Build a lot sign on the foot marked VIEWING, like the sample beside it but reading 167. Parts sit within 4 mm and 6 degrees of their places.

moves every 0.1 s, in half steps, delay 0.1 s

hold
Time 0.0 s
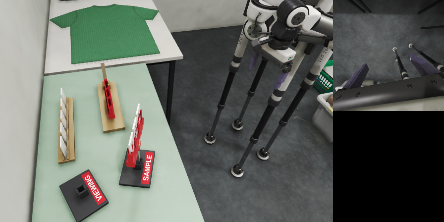C548 R591626412499600500448500586110e673600433

Re496510493
Re493528483
hold
hold
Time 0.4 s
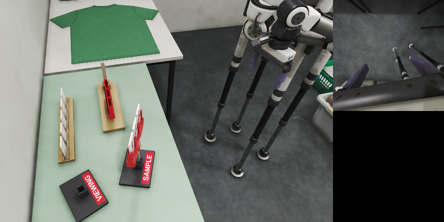C548 R591626412499600500448500586110e672604431

hold
hold
B504501500
B513504500
B525508500
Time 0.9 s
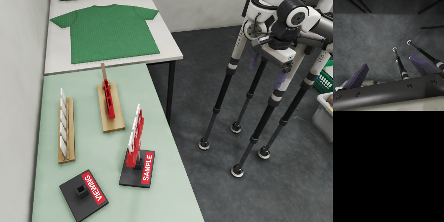C548 R590626411499600499448500586110e671603429

B537511500
B547514501
B555517501
B561519501
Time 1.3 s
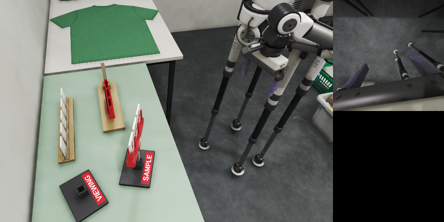C548 R577626397499600499448500585110e659603416

B566520500
B567520500
B567520500
B564519501
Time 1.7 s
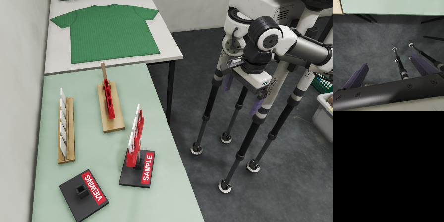C548 R558626376499600500448500585110e640603395

B559518501
B552516501
B544513500
B534510500
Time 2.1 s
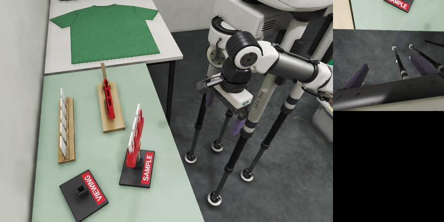C548 R543626358500600500448500585110e624603378

B522506500
B510503500
hold
hold
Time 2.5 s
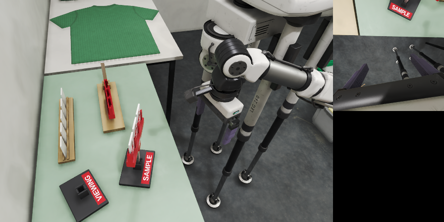C548 R539626354499600500448500585110e620603373

hold
hold
hold
hold
R490502510500500500460e498478505
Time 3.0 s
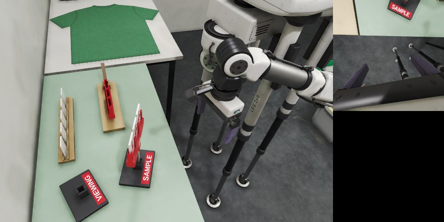C548 R539626354499600500448500585110e620603373

R477506524500502500460e501452515
R455510547500510500460e492426515
R438514566500520500500e471434493
R421516581500532500500e449456461
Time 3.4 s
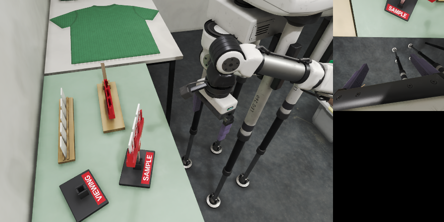C548 R532628360500600499452500588106e618591375

R412518589500542500460e427472437
R408520595501548502465e408476427
R408520595501550502500e387486418
R408520595503550501500
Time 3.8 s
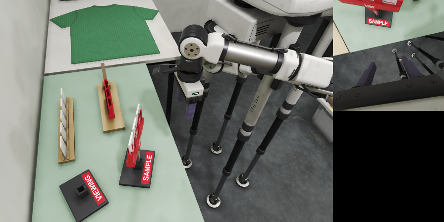C548 R515631379500600499479501598053e600586361

R407520594502550499500
R407520594500550500500
R407518594501550502500e325500450
R407518594501550502500e314518460
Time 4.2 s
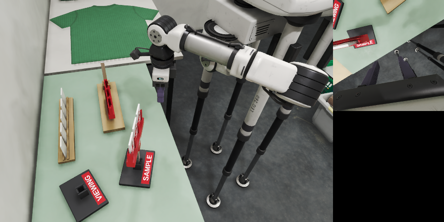C548 R496635398500600499514501599050e568582349

R406520594501552502500e312516481
R406520594501550502500e318516503
R406518594501550502500e318534517
R407520594500550500500
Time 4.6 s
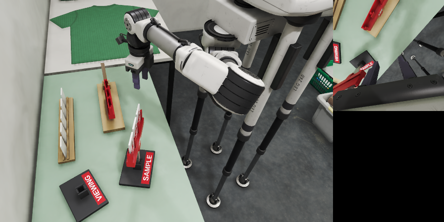C548 R478639417500600500547500588050e530586348

R406520594500550500500
R406520594501550502500e364512565
R406518594501550502500e378514569
R407520594501550502500e385518578
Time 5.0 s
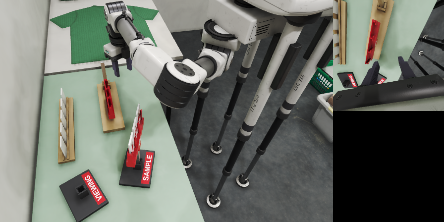C548 R459643436500600500575500567050e501590360

R407518594501550502500e394518585
R412518589501546502500e409520584
R421516577501538502500e426520577
R441514555501526502500e449518557
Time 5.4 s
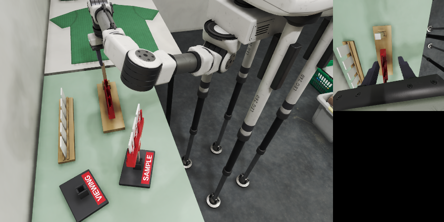C548 R441647455500600500592500539050e482593377

R462508534501514502500e470510537
R481504515
R494500506
R498500501500500500500
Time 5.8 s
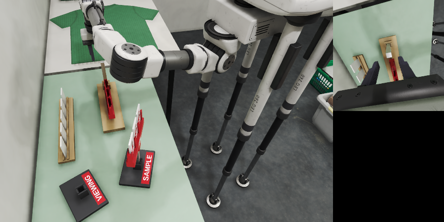C548 R434649461500600500595500530050e478595382

hold
hold
R504514507
R507528512500500500484
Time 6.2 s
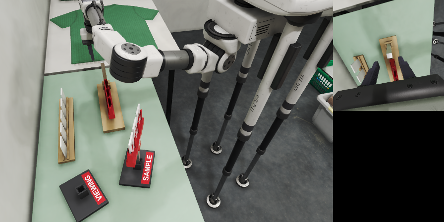C548 R434649461500600500595500530050e478595382

R504548512
R500558504
R501568502e495530496
R502570499e496526497
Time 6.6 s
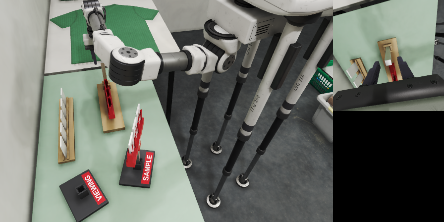C548 R435659463500600500595500530034e476601382

R500556500
R500536500
hold
R502506499
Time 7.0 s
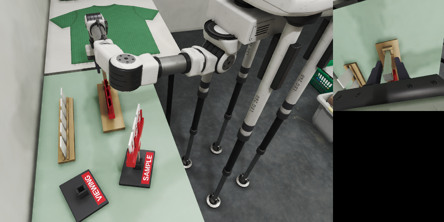C548 R435669463500600500595500530034e475604382

R500500500
R500500500500500500466
hold
hold
hold
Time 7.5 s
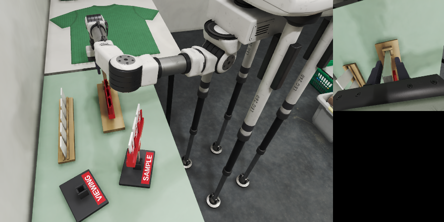C548 R435669463500600500595500530034e475604382

hold
hold
hold
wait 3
R500486500
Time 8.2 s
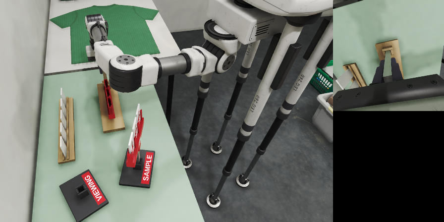C548 R435669463500600500595500530015e475604382

R500470500
R500452500
R498446496
R490454481e511474492
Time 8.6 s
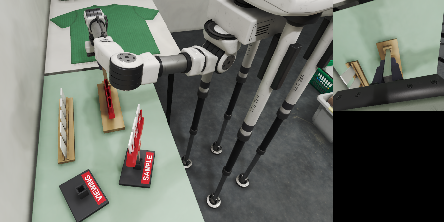C548 R435661463500600500595500530015e476601382

R478470460
R465484430500498500500
R456490406500494500500e532502455
R452492387500490500500e540500449
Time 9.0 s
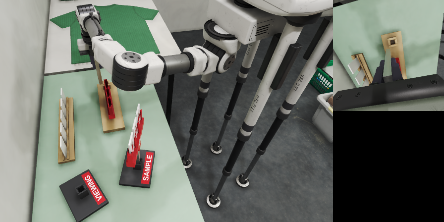C548 R429656450500600500595500532015e481599376

R456494381500490500500e541502450
R463496377500490500500e544504451
R471498375500490500500e545504453
R480498372498488501500e548504454
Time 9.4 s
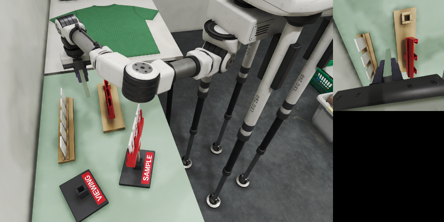C548 R421655425500600500592499539015e490600366

R488498372498490501500e552506454
R497500372500490500500e554502457
R506500372500490500500
R516500371500488500500
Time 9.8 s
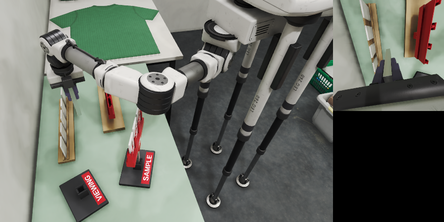C548 R420655399500600500589500545015e500601357

R524500373500490500500e562508459
R530500375500490500500e561500465
R535502376498490501500e564500467
R541502378498488501500e563502470
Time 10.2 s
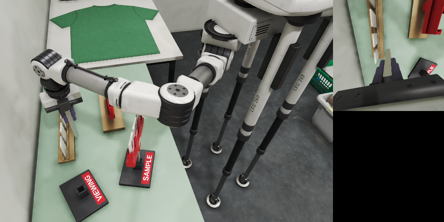C548 R426655373500600500586500552015e513602349

R542502377500488500500e561506474
R543500379500490500500e557504478
R543502381499490498500e550502484
R537502389499490498500e537500489
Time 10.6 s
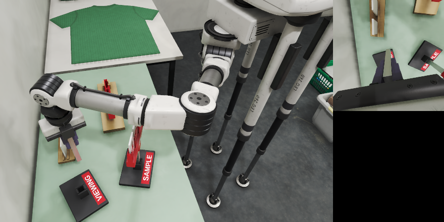C548 R435656348500600500581500558015e525603345

R529500398500492500500
R518500424498494501500
R508500452
R502500478
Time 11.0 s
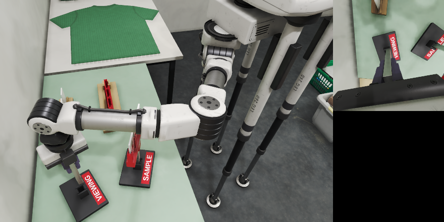C548 R439656332500600500579500562015e529604343

hold
hold
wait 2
R501508497500498500500
R502516495500496500500
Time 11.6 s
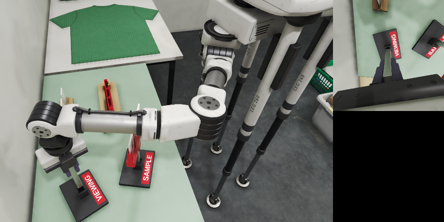C548 R439656331500600500579500562015e529604343

R502526495
R501530497
R500534500
R500536500e499512498
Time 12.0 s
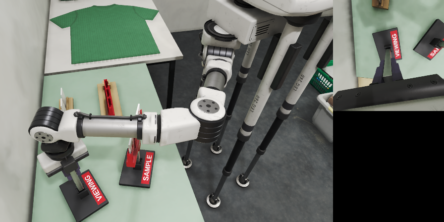C548 R439661330500600500578500563015e529608343

R500536500
R500532500
R500528500
R500522500
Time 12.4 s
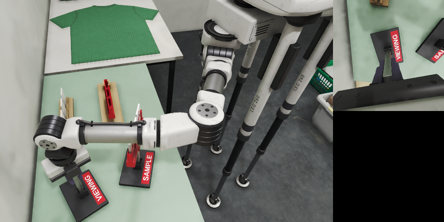C548 R439668330500600500578500563015e529611343

R500512500
hold
hold
R500504500502500499530
hold
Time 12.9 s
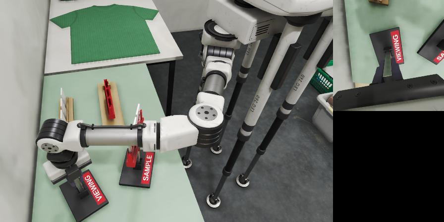C548 R439670330500600500578500563015e529611343

hold
hold
hold
hold
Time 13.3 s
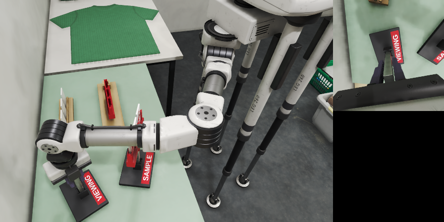C548 R439671330500600500578500563037e529612343

hold
hold
hold
hold
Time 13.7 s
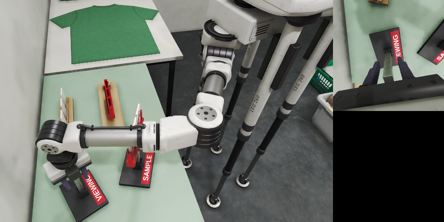C548 R439671330500600500578500563045e529612343

hold
hold
R500486500500500500510
R500468500
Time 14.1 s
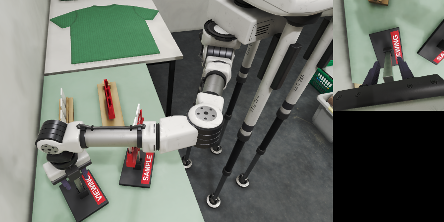C548 R439671330500600500578500563045e529611343

R500438500e497462504
R500416504
R502410520498502501500
R503424544500506500500
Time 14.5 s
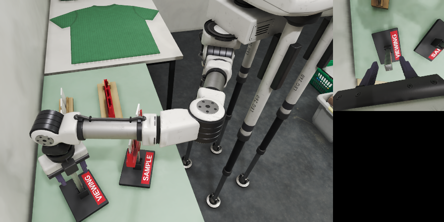C548 R439657331500600500578500563055e529603343

R507448576500510500500e511468503
R509470604500512500500e508476502
R509490622500514500500e505486502
R511506629502514499500e496496502
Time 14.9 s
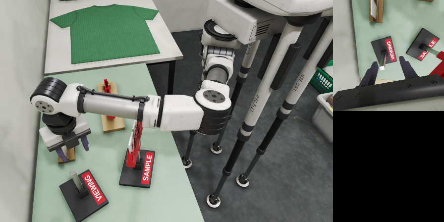C548 R440647348499600499582501557055e531599344

R511516629502514499500e490498503
R511518629502516499500e480502504
R510520627500516500500e472504506
R510522627500514500500e466502509
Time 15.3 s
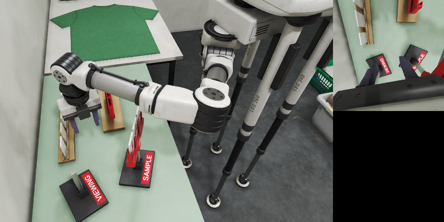C548 R443650374500600500588500548055e527598345

R511524626502514499500e458500514
R511524626502516499500
R511524626502516499500
R510524624500514500500
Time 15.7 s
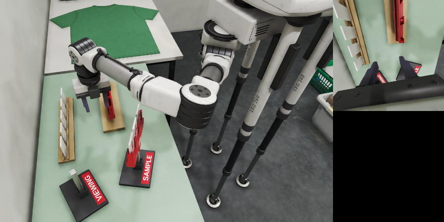C548 R445655400500600500592500539055e517599348

R508522616500512500500e433498532
R507520601502510499500
R506514574502508499500
R505508547
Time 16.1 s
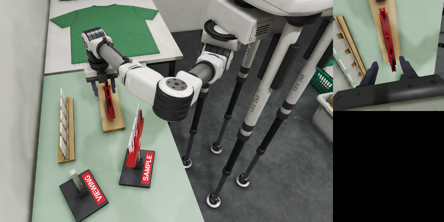C548 R446659422500600500595500531055e505599354

R503504521
hold
hold
hold
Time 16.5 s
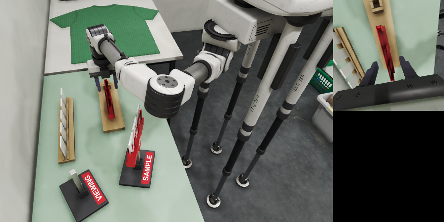C548 R447660426500600500595500530055e503600355

R497512499
R496528497500502500487
R496548497e496520497
R498560496e496524497
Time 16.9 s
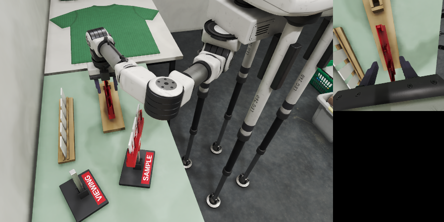C548 R446665426500600500596500529055e503602355

R500570500e493532499
R501572502e493534499
R501556502
R500534500
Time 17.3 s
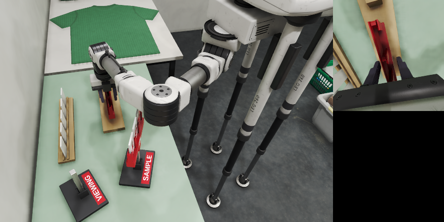C548 R446679426500600500596500529042e501608355

R500516500
hold
R500500500
R500498500500500500460
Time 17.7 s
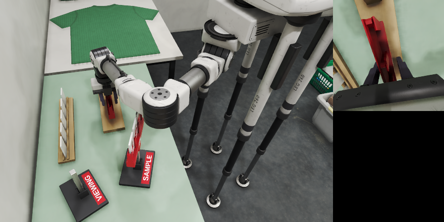C548 R446681426500600500596500529042e501610355

R500498500500500500460
R500500500500500500460
R500500500500500500462
hold
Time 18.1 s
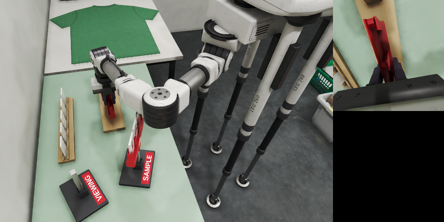C548 R446681426500600500596500529025e501610355

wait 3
R500488500
R500472500
R499450498
R499434494
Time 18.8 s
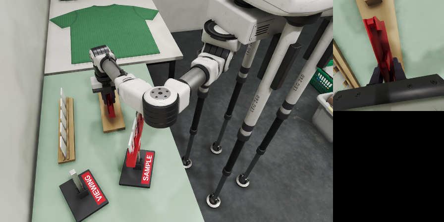C548 R446677426500600500596500529024e502607355

R496430472500498500500e523462492
R495436446500494500500e541464483
R494444414500490500500e558472473
R493448395500486500500e567484468
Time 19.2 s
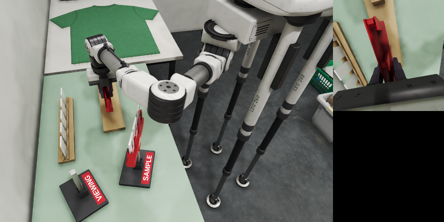C548 R446664419500600500595500532024e509601352

R492454384500486500500e565484474
R490458380500486500500e563486477
R491462378500486500500e554492482
R491466378498484501500e549492485
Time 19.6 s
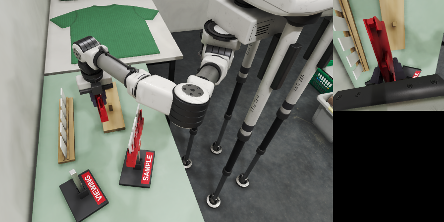C548 R444654395500600501591500541024e522598346

R491470378498484501500e542492489
R491470378498486501500e535490493
R491472375500486500500e527494495
R491474375500486500500e519496497
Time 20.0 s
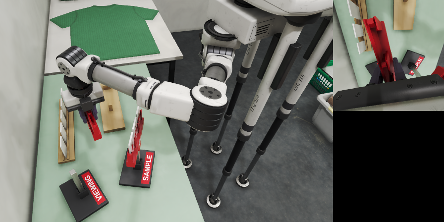C548 R442648370500600500587500550024e530597344

R491478375500484500500e508500498
R491480378497486499500e498498501
R491484387497486499500e495498503
R491486400498488501500e488496504
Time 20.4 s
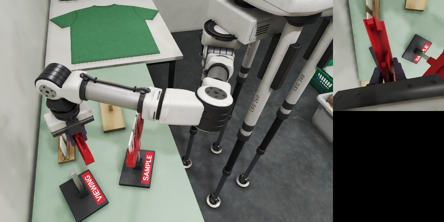C548 R441644344500600501581499559024e530597344

R494492426498492501500
R495496453
R497500479
hold
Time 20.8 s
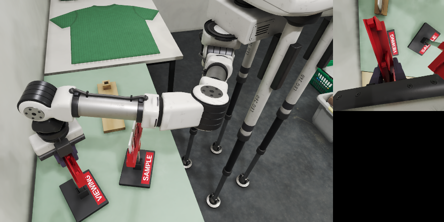C548 R440642331500600500578500563024e528597345

hold
hold
hold
R497506499
R496514500
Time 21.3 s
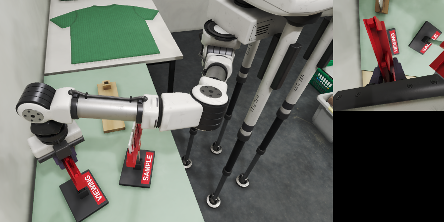C548 R440643330500600500578500563024e528597345

R496526502
R498534501
R500540500
R500538500
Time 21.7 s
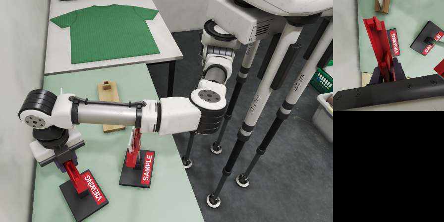C548 R439649330500600500578500562024e528601344

R500532500e501510497
R500524500
R501514502
hold
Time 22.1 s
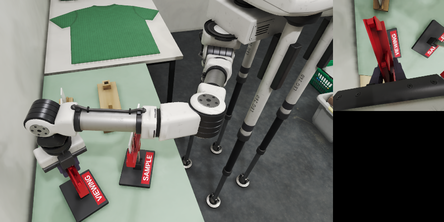C548 R439654331500600500578500562024e528603344

hold
R500504500502500499526
hold
R500504500
hold
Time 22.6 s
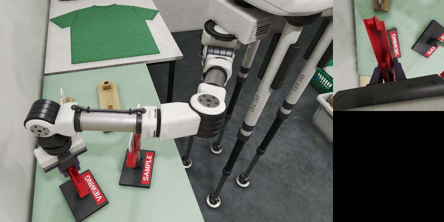C548 R439654331500600500578500562024e528603344

hold
hold
hold
hold
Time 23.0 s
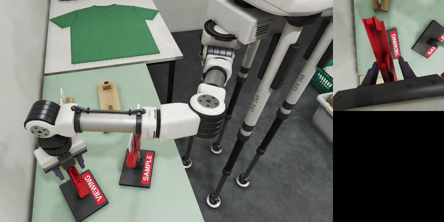C548 R439655331500600500578500562050e528603344

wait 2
R500486500
R500466500
R500436500
R497416504500496500500e491456512
R487416518500478500500e486452517
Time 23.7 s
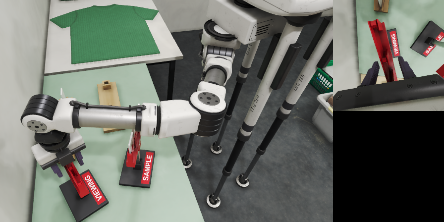C548 R439646331500600500578500563050e527598345

R476430540498458501480e476456518
R465454562500430500500e468466520
R456474578500408500500e464472522
R449490587499396498500e453476526
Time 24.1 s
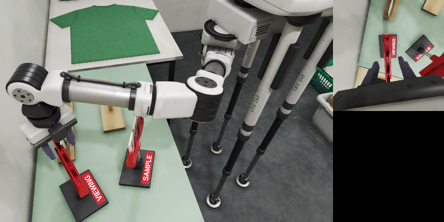C548 R434633340500600500551500586050e522590349

R448498592499392498500e451480527
R448506592500390500500e452484528
R448512592500388500500e453486530
R448514592500388500500e450486534
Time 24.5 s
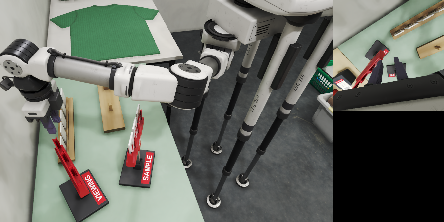C548 R423633358500600500478500597030e511587355

R448516592500388500500e448486538
R448516589498388501500e446494539
R448516589498388501500e442512536
R449520591500390500500e441514539
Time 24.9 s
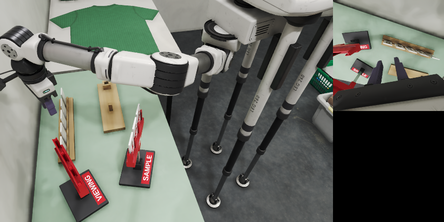C548 R412636377500600499415501553030e500586363

R448520592501390502500e439506547
R448518592498388501500e444496556
R448518589498390501500e444498560
R450518584498396501500e447502561
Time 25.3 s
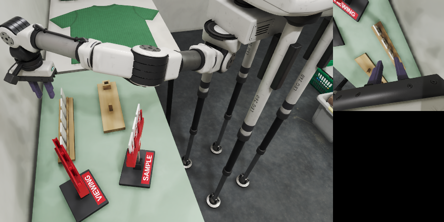C548 R402640396501600500402500479030e488586374

R455516577501408502500e453506555
R466510559501436502500e466502546
R478506539500462500500
R488502520500484500500
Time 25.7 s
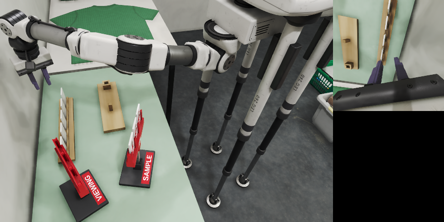C548 R394643410500600500428500431030e480587384

hold
hold
hold
hold
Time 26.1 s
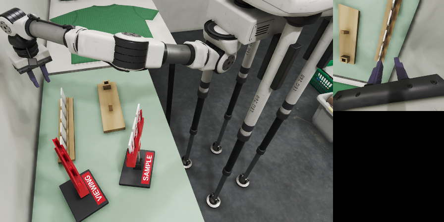C548 R393643412500600500431500427030e479587384

R506506490
R513516477500504500500
R524530453500512500500
R534542432500522500500
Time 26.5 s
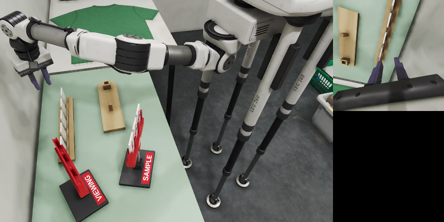C548 R395646407500600500429500430030e482588380

R542552414500532500500e548516433
R549558405500536500500e556516431
R550560403500538500500e555524434
R550562403500538500500e555530438
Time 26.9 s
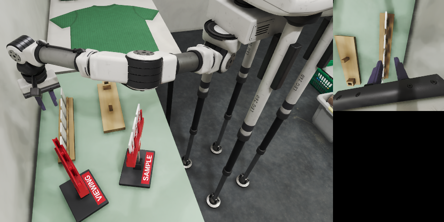C548 R404658389500600500414500449030e492592366

R544558410502534499500e552526449
R541548421502530499500
R529534444500522500500
R518522465500512500500
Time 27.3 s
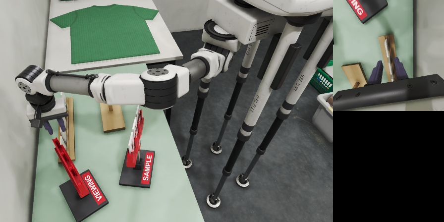C548 R413668372500600500405500468030e501597357

R508510485500504500500
R503504494
hold
hold
hold
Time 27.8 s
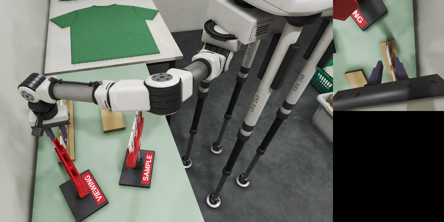C548 R414669370500600500405500470030e502598356

R499512498
R497528499
R497544499
R500550500e495522498
R500542500e496514500
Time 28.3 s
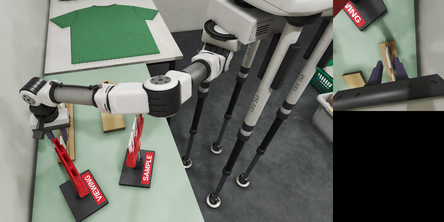C548 R413675370500600500405500470030e501602356

R500526500
R500514500
hold
hold
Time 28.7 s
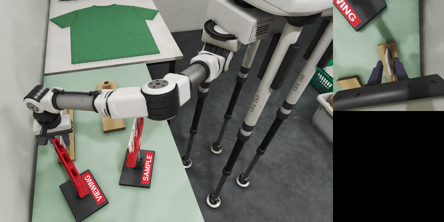C548 R413680370500600500405500470030e501604356

R500498500500502500470
hold
R500500500500500500500
R500500500
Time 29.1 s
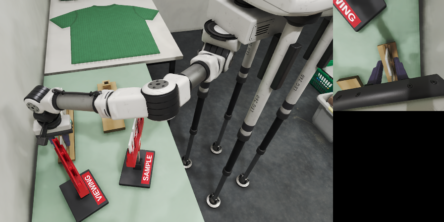C548 R413680370500600500404500471030e501604356

hold
hold
hold
hold
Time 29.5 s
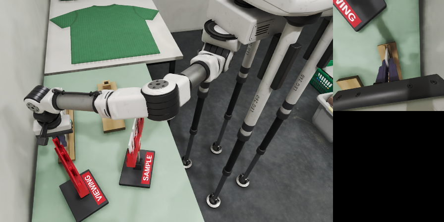C548 R413680370500600500404500471004e501604356

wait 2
R500486500
R500470500500504500500
R499440498500520500500
R501416497500540500500
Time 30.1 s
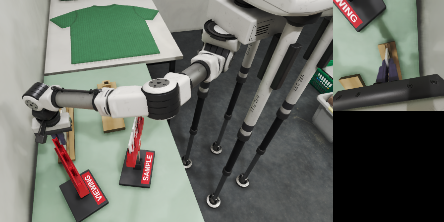C548 R413675370500600500403500476004e502601356

R503396494500568500500e511456503
R507392492500592500500e512454505
R508390486500604500500e514460504
R511394483500606500500e513468502
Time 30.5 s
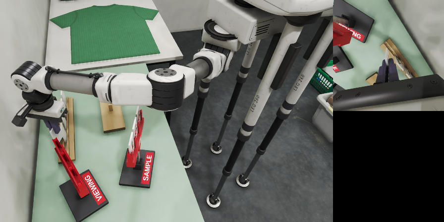C548 R414653368500600500405500533004e505593357

R516396475502604499500e514470501
R521398468500606500500e516470500
R527404458500606500500e521474497
R533410448500606500500e525478496
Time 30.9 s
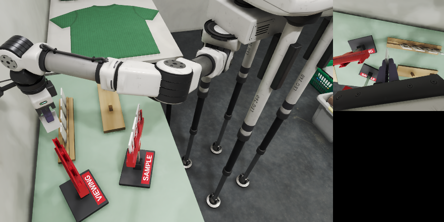C548 R419632362499600500452500588004e508587356

R541424437499606498500e529484491
R549438426499606498500e535488488
R554454419500606500500e541494483
R556466415500604500500e541502480
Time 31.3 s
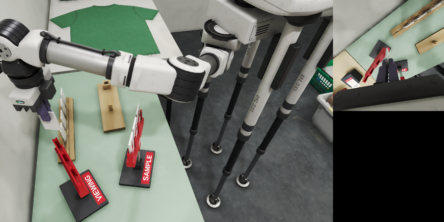C548 R428619348500600500524500597004e515584354

R555480418500598500500e541506480
R549490426500586500500e534508484
R537498443500560500500e523504488
R524500464500534500500e514504492
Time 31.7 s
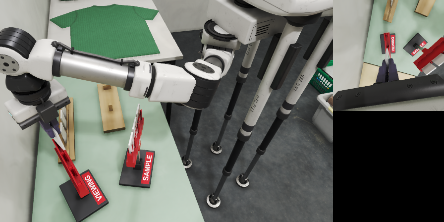C548 R438616333500600500574500568004e522586350

R513500482499514498500
R503500494
hold
hold
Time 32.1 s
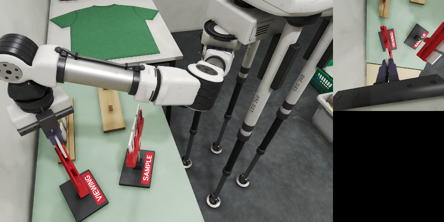C548 R440616330500600500578500563004e523586350

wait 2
R498514501
R496528502500502500500
R496542500
R498544501
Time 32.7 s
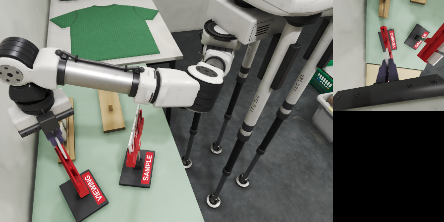C548 R439619331500600500578500563004e523588349

R500548500
R502548499e510518490
R500550500
R500546500
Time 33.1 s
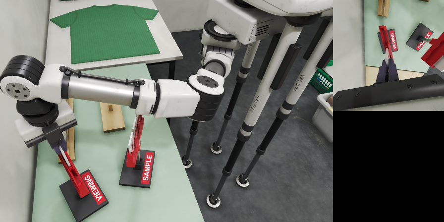C548 R439629331501600500578500563004e525593347

R500538500
R500528500
R500514500
hold
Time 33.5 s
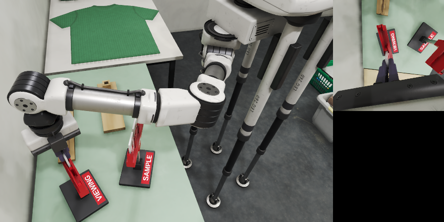C548 R439636331500600500578500562004e526596346

hold
R500502500500500500526
hold
hold
hold
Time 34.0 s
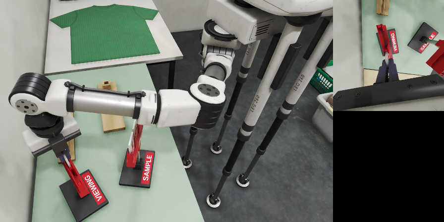C548 R439637331500600500578500563015e526596346

hold
hold
hold
hold
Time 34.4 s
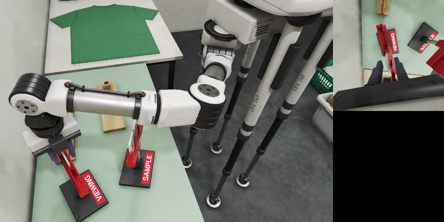C548 R439637331500600500578500563030e526597346

hold
hold
R500484500
R498466501500498500500
R494446510500490500500e491468512
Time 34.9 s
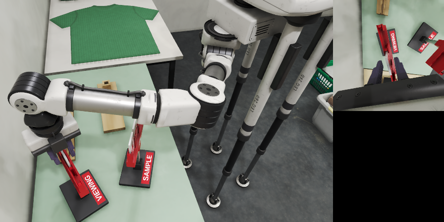C548 R439634331500600500578500563030e526595346

R490438524500478500500e486462517
R476452552500452500500e478466519
R461480576500428500500e469478519
R450512596500406500500e464488517
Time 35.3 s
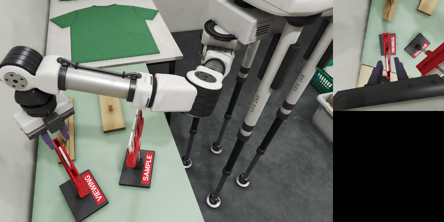C548 R434624340500600500555500583030e521589350

R447536604500394500500e461498517
R449552607500388500500e457502517
R450560605500386500500e453506519
R450564600500386500500e451508522
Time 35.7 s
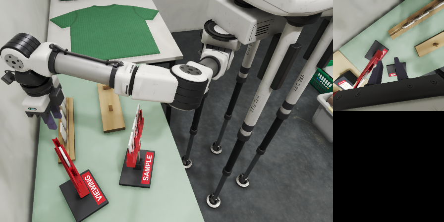C548 R424634361500600500483500598030e513589353

R450568597500386500500e448510526
R452572596500386500500e446510530
R454574596500386500500e444514531
R455578593498388501500e441518534
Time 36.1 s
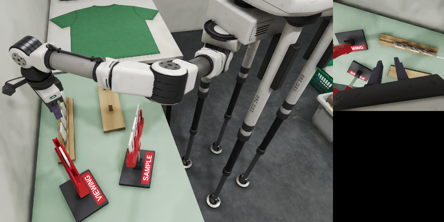C548 R414648381501600500418501557030e501591359

R456578590498388501500e441520539
R458578582499394503500e444522539
R464572572501406502500e449524537
R475556550501434502500e464520526
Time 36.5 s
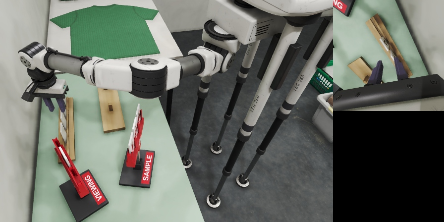C548 R405664398500600500401500487030e490595367

R486538528500462500500
R494518510500484500500
R497508504
R500500500
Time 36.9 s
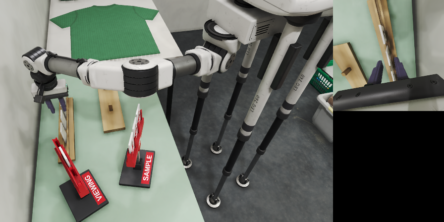C548 R403669402500600500405500470030e487597370

hold
R500500500
R501514502
R504528503
R503542501
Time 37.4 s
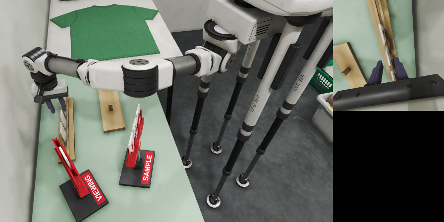C548 R404671402500600500405500470030e487599369

R500546500
R500542500e496518500
R500528500e498508501
R500514500
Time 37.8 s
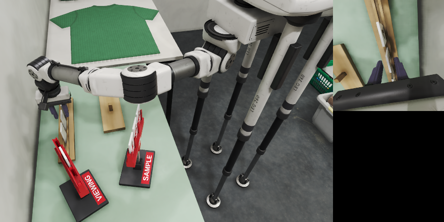C548 R404679402501600500405500470030e486603369

hold
hold
R500500500500500500470
hold
hold
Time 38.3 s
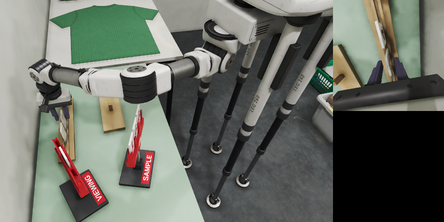C548 R404680402500600500404500470030e486603369

hold
hold
hold
hold
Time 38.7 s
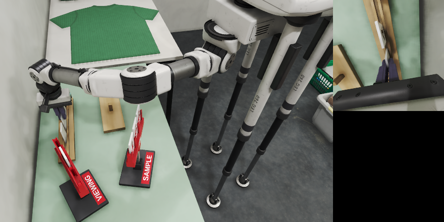C548 R404680402500600500404500470004e486603369

hold
R500484500
R500466500
R503436496
R504410491500502500500e517452498
R511388478500508500500e526444493
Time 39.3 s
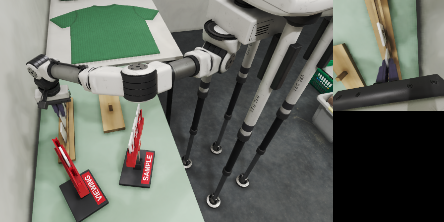C548 R404672402500600500404500470004e488597369

R517380468500520500500e534440491
R524382453500546500500e541450483
R530388443500572500500e543460479
R537396430502588499500e547470474
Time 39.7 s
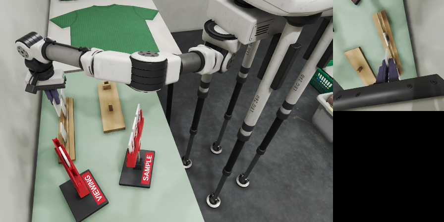C548 R408648394500600500400499493004e496587365

R542404423501594497500e549476473
R546412416500598500500e551480472
R547422411500598500500e551486472
R550430404500598500500e551490472
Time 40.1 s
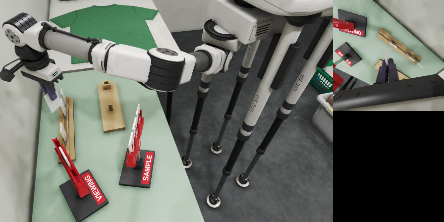C548 R417629379499600500417499556004e506583360

R553434401499598498500e548492476
R556442397499600498500e547498477
R556448394500600500500e545500478
R557458392500600500500e543502479
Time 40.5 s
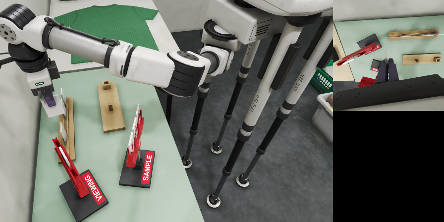C548 R428615358500600500471500596004e516582355

R558466389500598500500e540504481
R560476388500598500500e536508483
R560488388500598500500e534510484
R556510397500590500500e533516482
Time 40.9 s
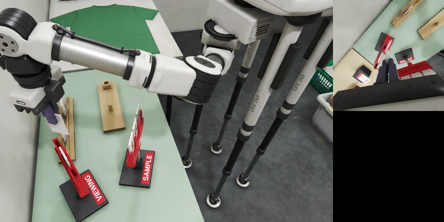C548 R440609335500600501538499592004e524583351

R545524414500576500500
R529534445497552499500
R513532474497530499500
R503520494
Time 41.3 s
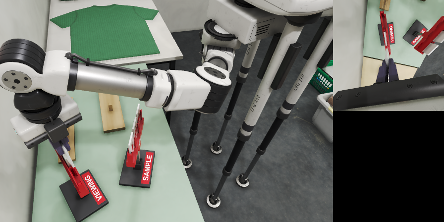C548 R448614320500600500576500565004e528588348

R500508500500504500500
hold
hold
R497512499
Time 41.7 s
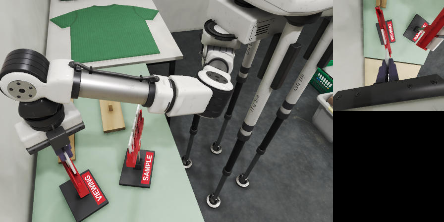C548 R448616320500600500578500563004e529588347

R496528497
R496542497
R497546499
R500548500e511520492
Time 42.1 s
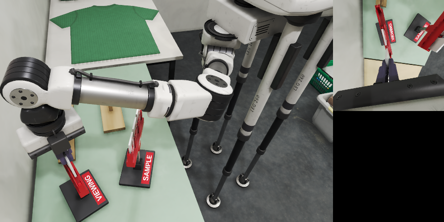C548 R448622320500600500578500563004e529593346

R500548500e514518492
R500548500
R500546500
R500538500
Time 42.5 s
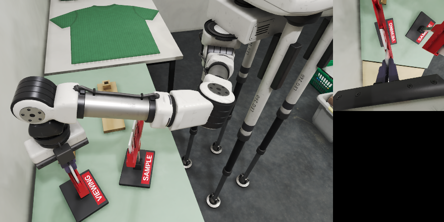C548 R447632320500600500578500563004e532597344

R501528502
R501514502
hold
hold
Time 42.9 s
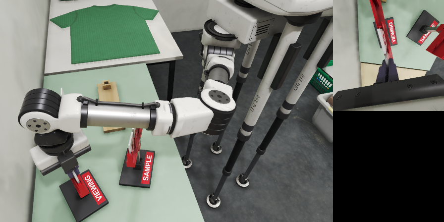C548 R448637320500600500578500563004e532599343

R500500500500500500526
hold
hold
hold
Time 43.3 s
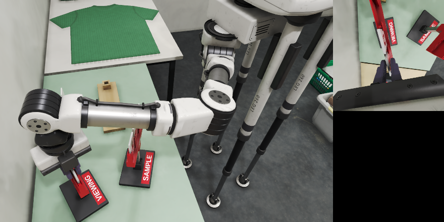C548 R448637320500600500578500563027e532599343

hold
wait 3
R499486498
R498470501
R493450513500496500500
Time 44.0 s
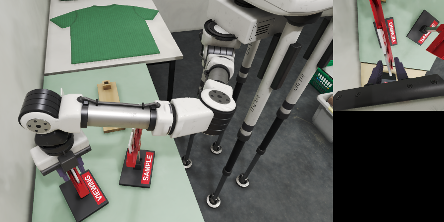C548 R448635319500600500578500563030e532598344

R487442530500488500500e484464513
R472446561500470500500e479462516
R458464591500450500500e473468517
R447486613500434500500
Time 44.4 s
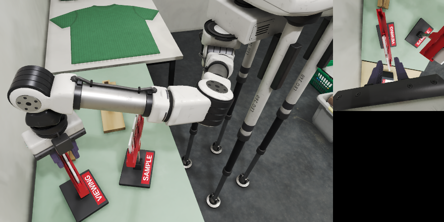C548 R444624328500600500568500573030e528591347

R445504616500424500500
R445518616500420500500e457494517
R447526615500418500500e454492520
R447534615500418500500e451494522
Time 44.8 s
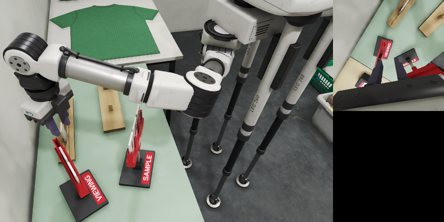C548 R432626352500600500522500598030e519589350

R447540613500418500500e447500524
R446544611501420502500e446500527
R448548610501420502500e442504531
R450550609500418500500e438506536
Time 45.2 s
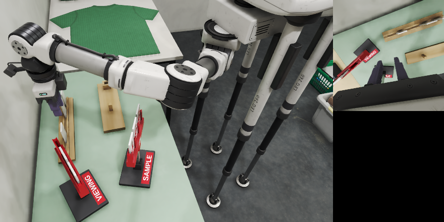C548 R422634375500600500466500594030e507589356

R450554609500418500500e435510540
R449556607500418500500e435510544
R451560606501418502500e434514547
R452560604501418502500e435516551
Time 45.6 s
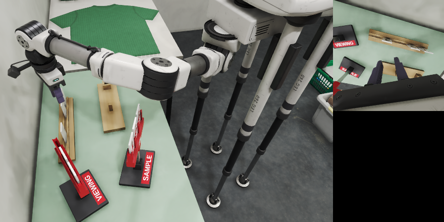C548 R411645397501600500421501561030e494591365

R452562604500420500500e434520559
R451564602500420500500e433522566
R452566601498420501500
R457562592499428503500
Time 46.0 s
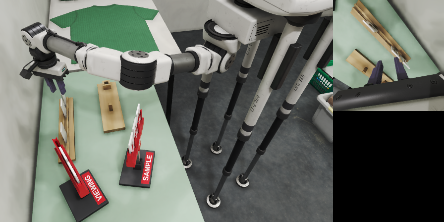C548 R401658418501600500400501509030e480596378

R462554580501442502500
R472542558501460502500
R483526539500478500500
R492512518
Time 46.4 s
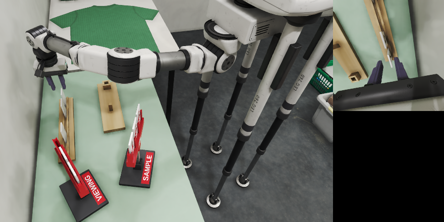C548 R395668433500600500404500472030e472602388

R497504506
hold
hold
R502512499e502496499
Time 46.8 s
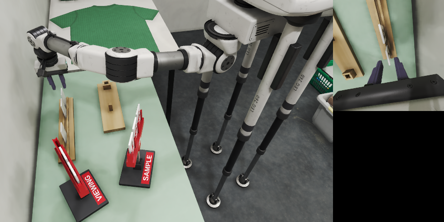C548 R394669434500600500404500471030e472602389

R503528501
R503542501
R501548502
R500542500
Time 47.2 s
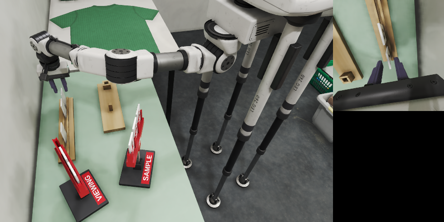C548 R394677435500600500404500471030e471605389

R500528500
hold
R500504500
hold
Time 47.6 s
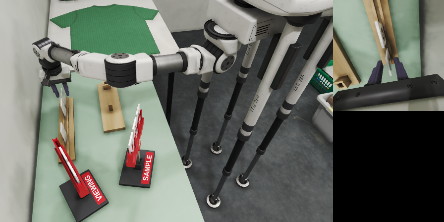C548 R394680435500600500404500471030e471607389

R500500500500498500470
hold
hold
hold
hold
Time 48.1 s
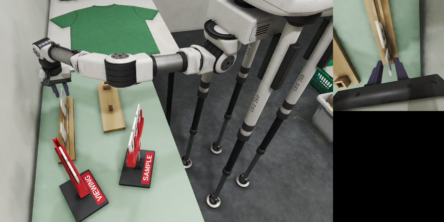C548 R394680435500600500405500470016e471607389

hold
hold
hold
hold
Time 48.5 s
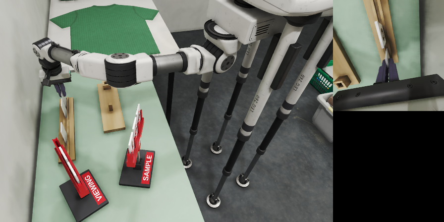C548 R394680435500600500405500470004e471607389

hold
R500486500
R499468498
R501436497e508464498
R503410494500502500500e512452496
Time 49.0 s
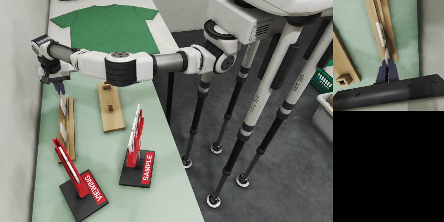C548 R394674434500600500405500470004e472604389

R507388483500508500500e518444490
R512380471500518500500e524442485
R518384454500544500500e530446475
R524392439500570500500e536454467
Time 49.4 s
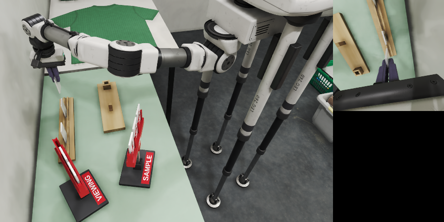C548 R396651429499600500401499485004e476592385

R531406419499588498500e543468454
R536418407499596498500e549474448
R539432397501600497500e554480444
R542444393502600499500e555488443
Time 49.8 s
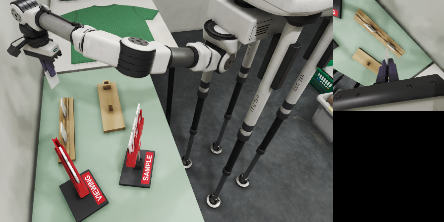C548 R403633411500600500412500548004e486586375

R544454388500600500500e557498442
R544460385500600500500e557500446
R546466384499600498500e556502452
R546472384499598498500e558504455
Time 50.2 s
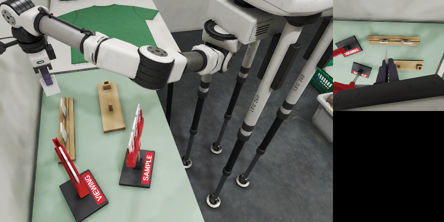C548 R413624388500600500463499593004e498586364

R545474382500598500500e551508459
R547476381500600500500e548508463
R547478381500600500500e548508467
R545480382500598500500e545506473
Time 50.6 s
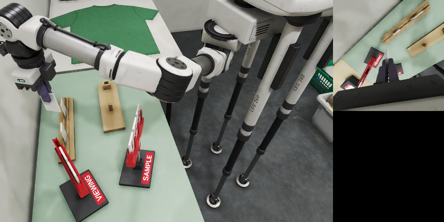C548 R422620363500600500531500595004e509588356

R543480390500590500500e534504479
R538484402500576500500e528504485
R528488430498552501500e519500490
R516494455497528499500
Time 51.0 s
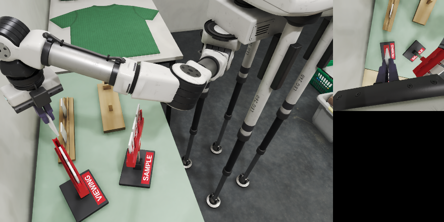C548 R430616344500600501574500567004e515589352

R509496479497512499500
hold
R500500500
hold
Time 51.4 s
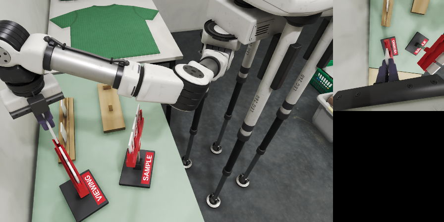C548 R431616341500600500578500563004e515588352

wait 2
R496514502
R494528506
R496540505
R498544501
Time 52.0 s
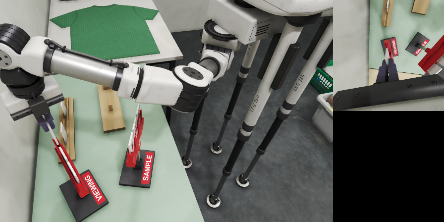C548 R430619342500600499578500563004e515591351

R500548500
R500548500e510520490
R500550500e510520490
R500546500e507518492
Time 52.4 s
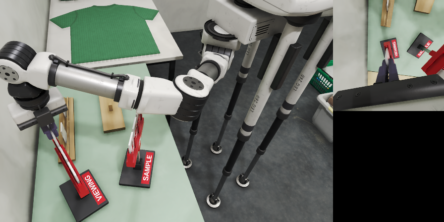C548 R430629342500600500578500563004e517596349

R500538500
R500528500
R500516500
hold
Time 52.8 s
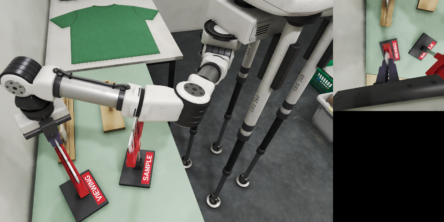C548 R430636342500600500578500563004e518599348

hold
R500500500502500499526
hold
hold
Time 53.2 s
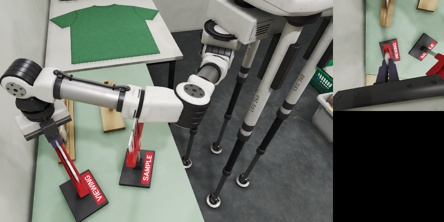C548 R430637342501600500578500563004e518599348

hold
hold
hold
hold
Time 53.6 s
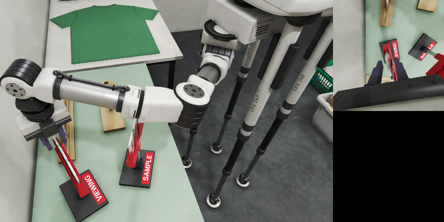C548 R430637342501600500578499563030e518599348

hold
hold
hold
hold
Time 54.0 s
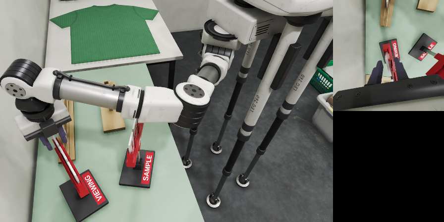C548 R430637342501600500578499563030e518599348

R500486500498500501540
R500470500498500501540
R504444503500500500540
R511426503500500500540
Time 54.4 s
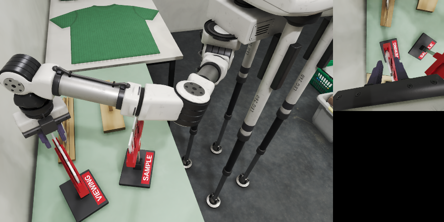C548 R430631342500600500578500563043e517596349

R533416510500500500540e521456505
R556418515500498500540e546454498
R573428522500500500540e561462492
R574442523e563472491
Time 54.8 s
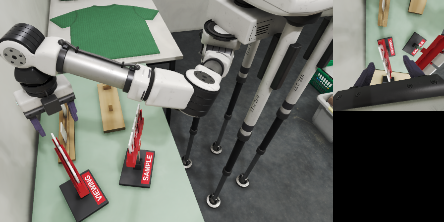C548 R440615345500600499578501563088e525588349

R561462519502500499500e554470495
R541480512e542468502
R519492506e525476505
hold
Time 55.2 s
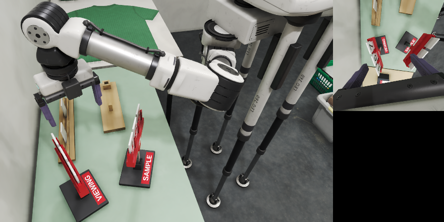C548 R449609347500600500577500563110e534582348

R500500500
R500502500
hold
hold
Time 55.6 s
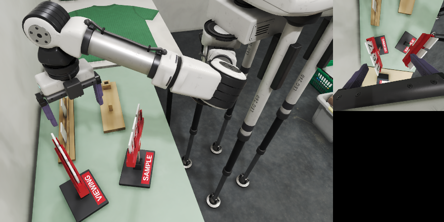C548 R449609348500600500578500563110e534582348

hold
hold
hold
hold
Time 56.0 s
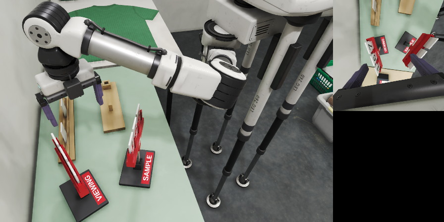C548 R449609348500600500578500563110e534582348

done
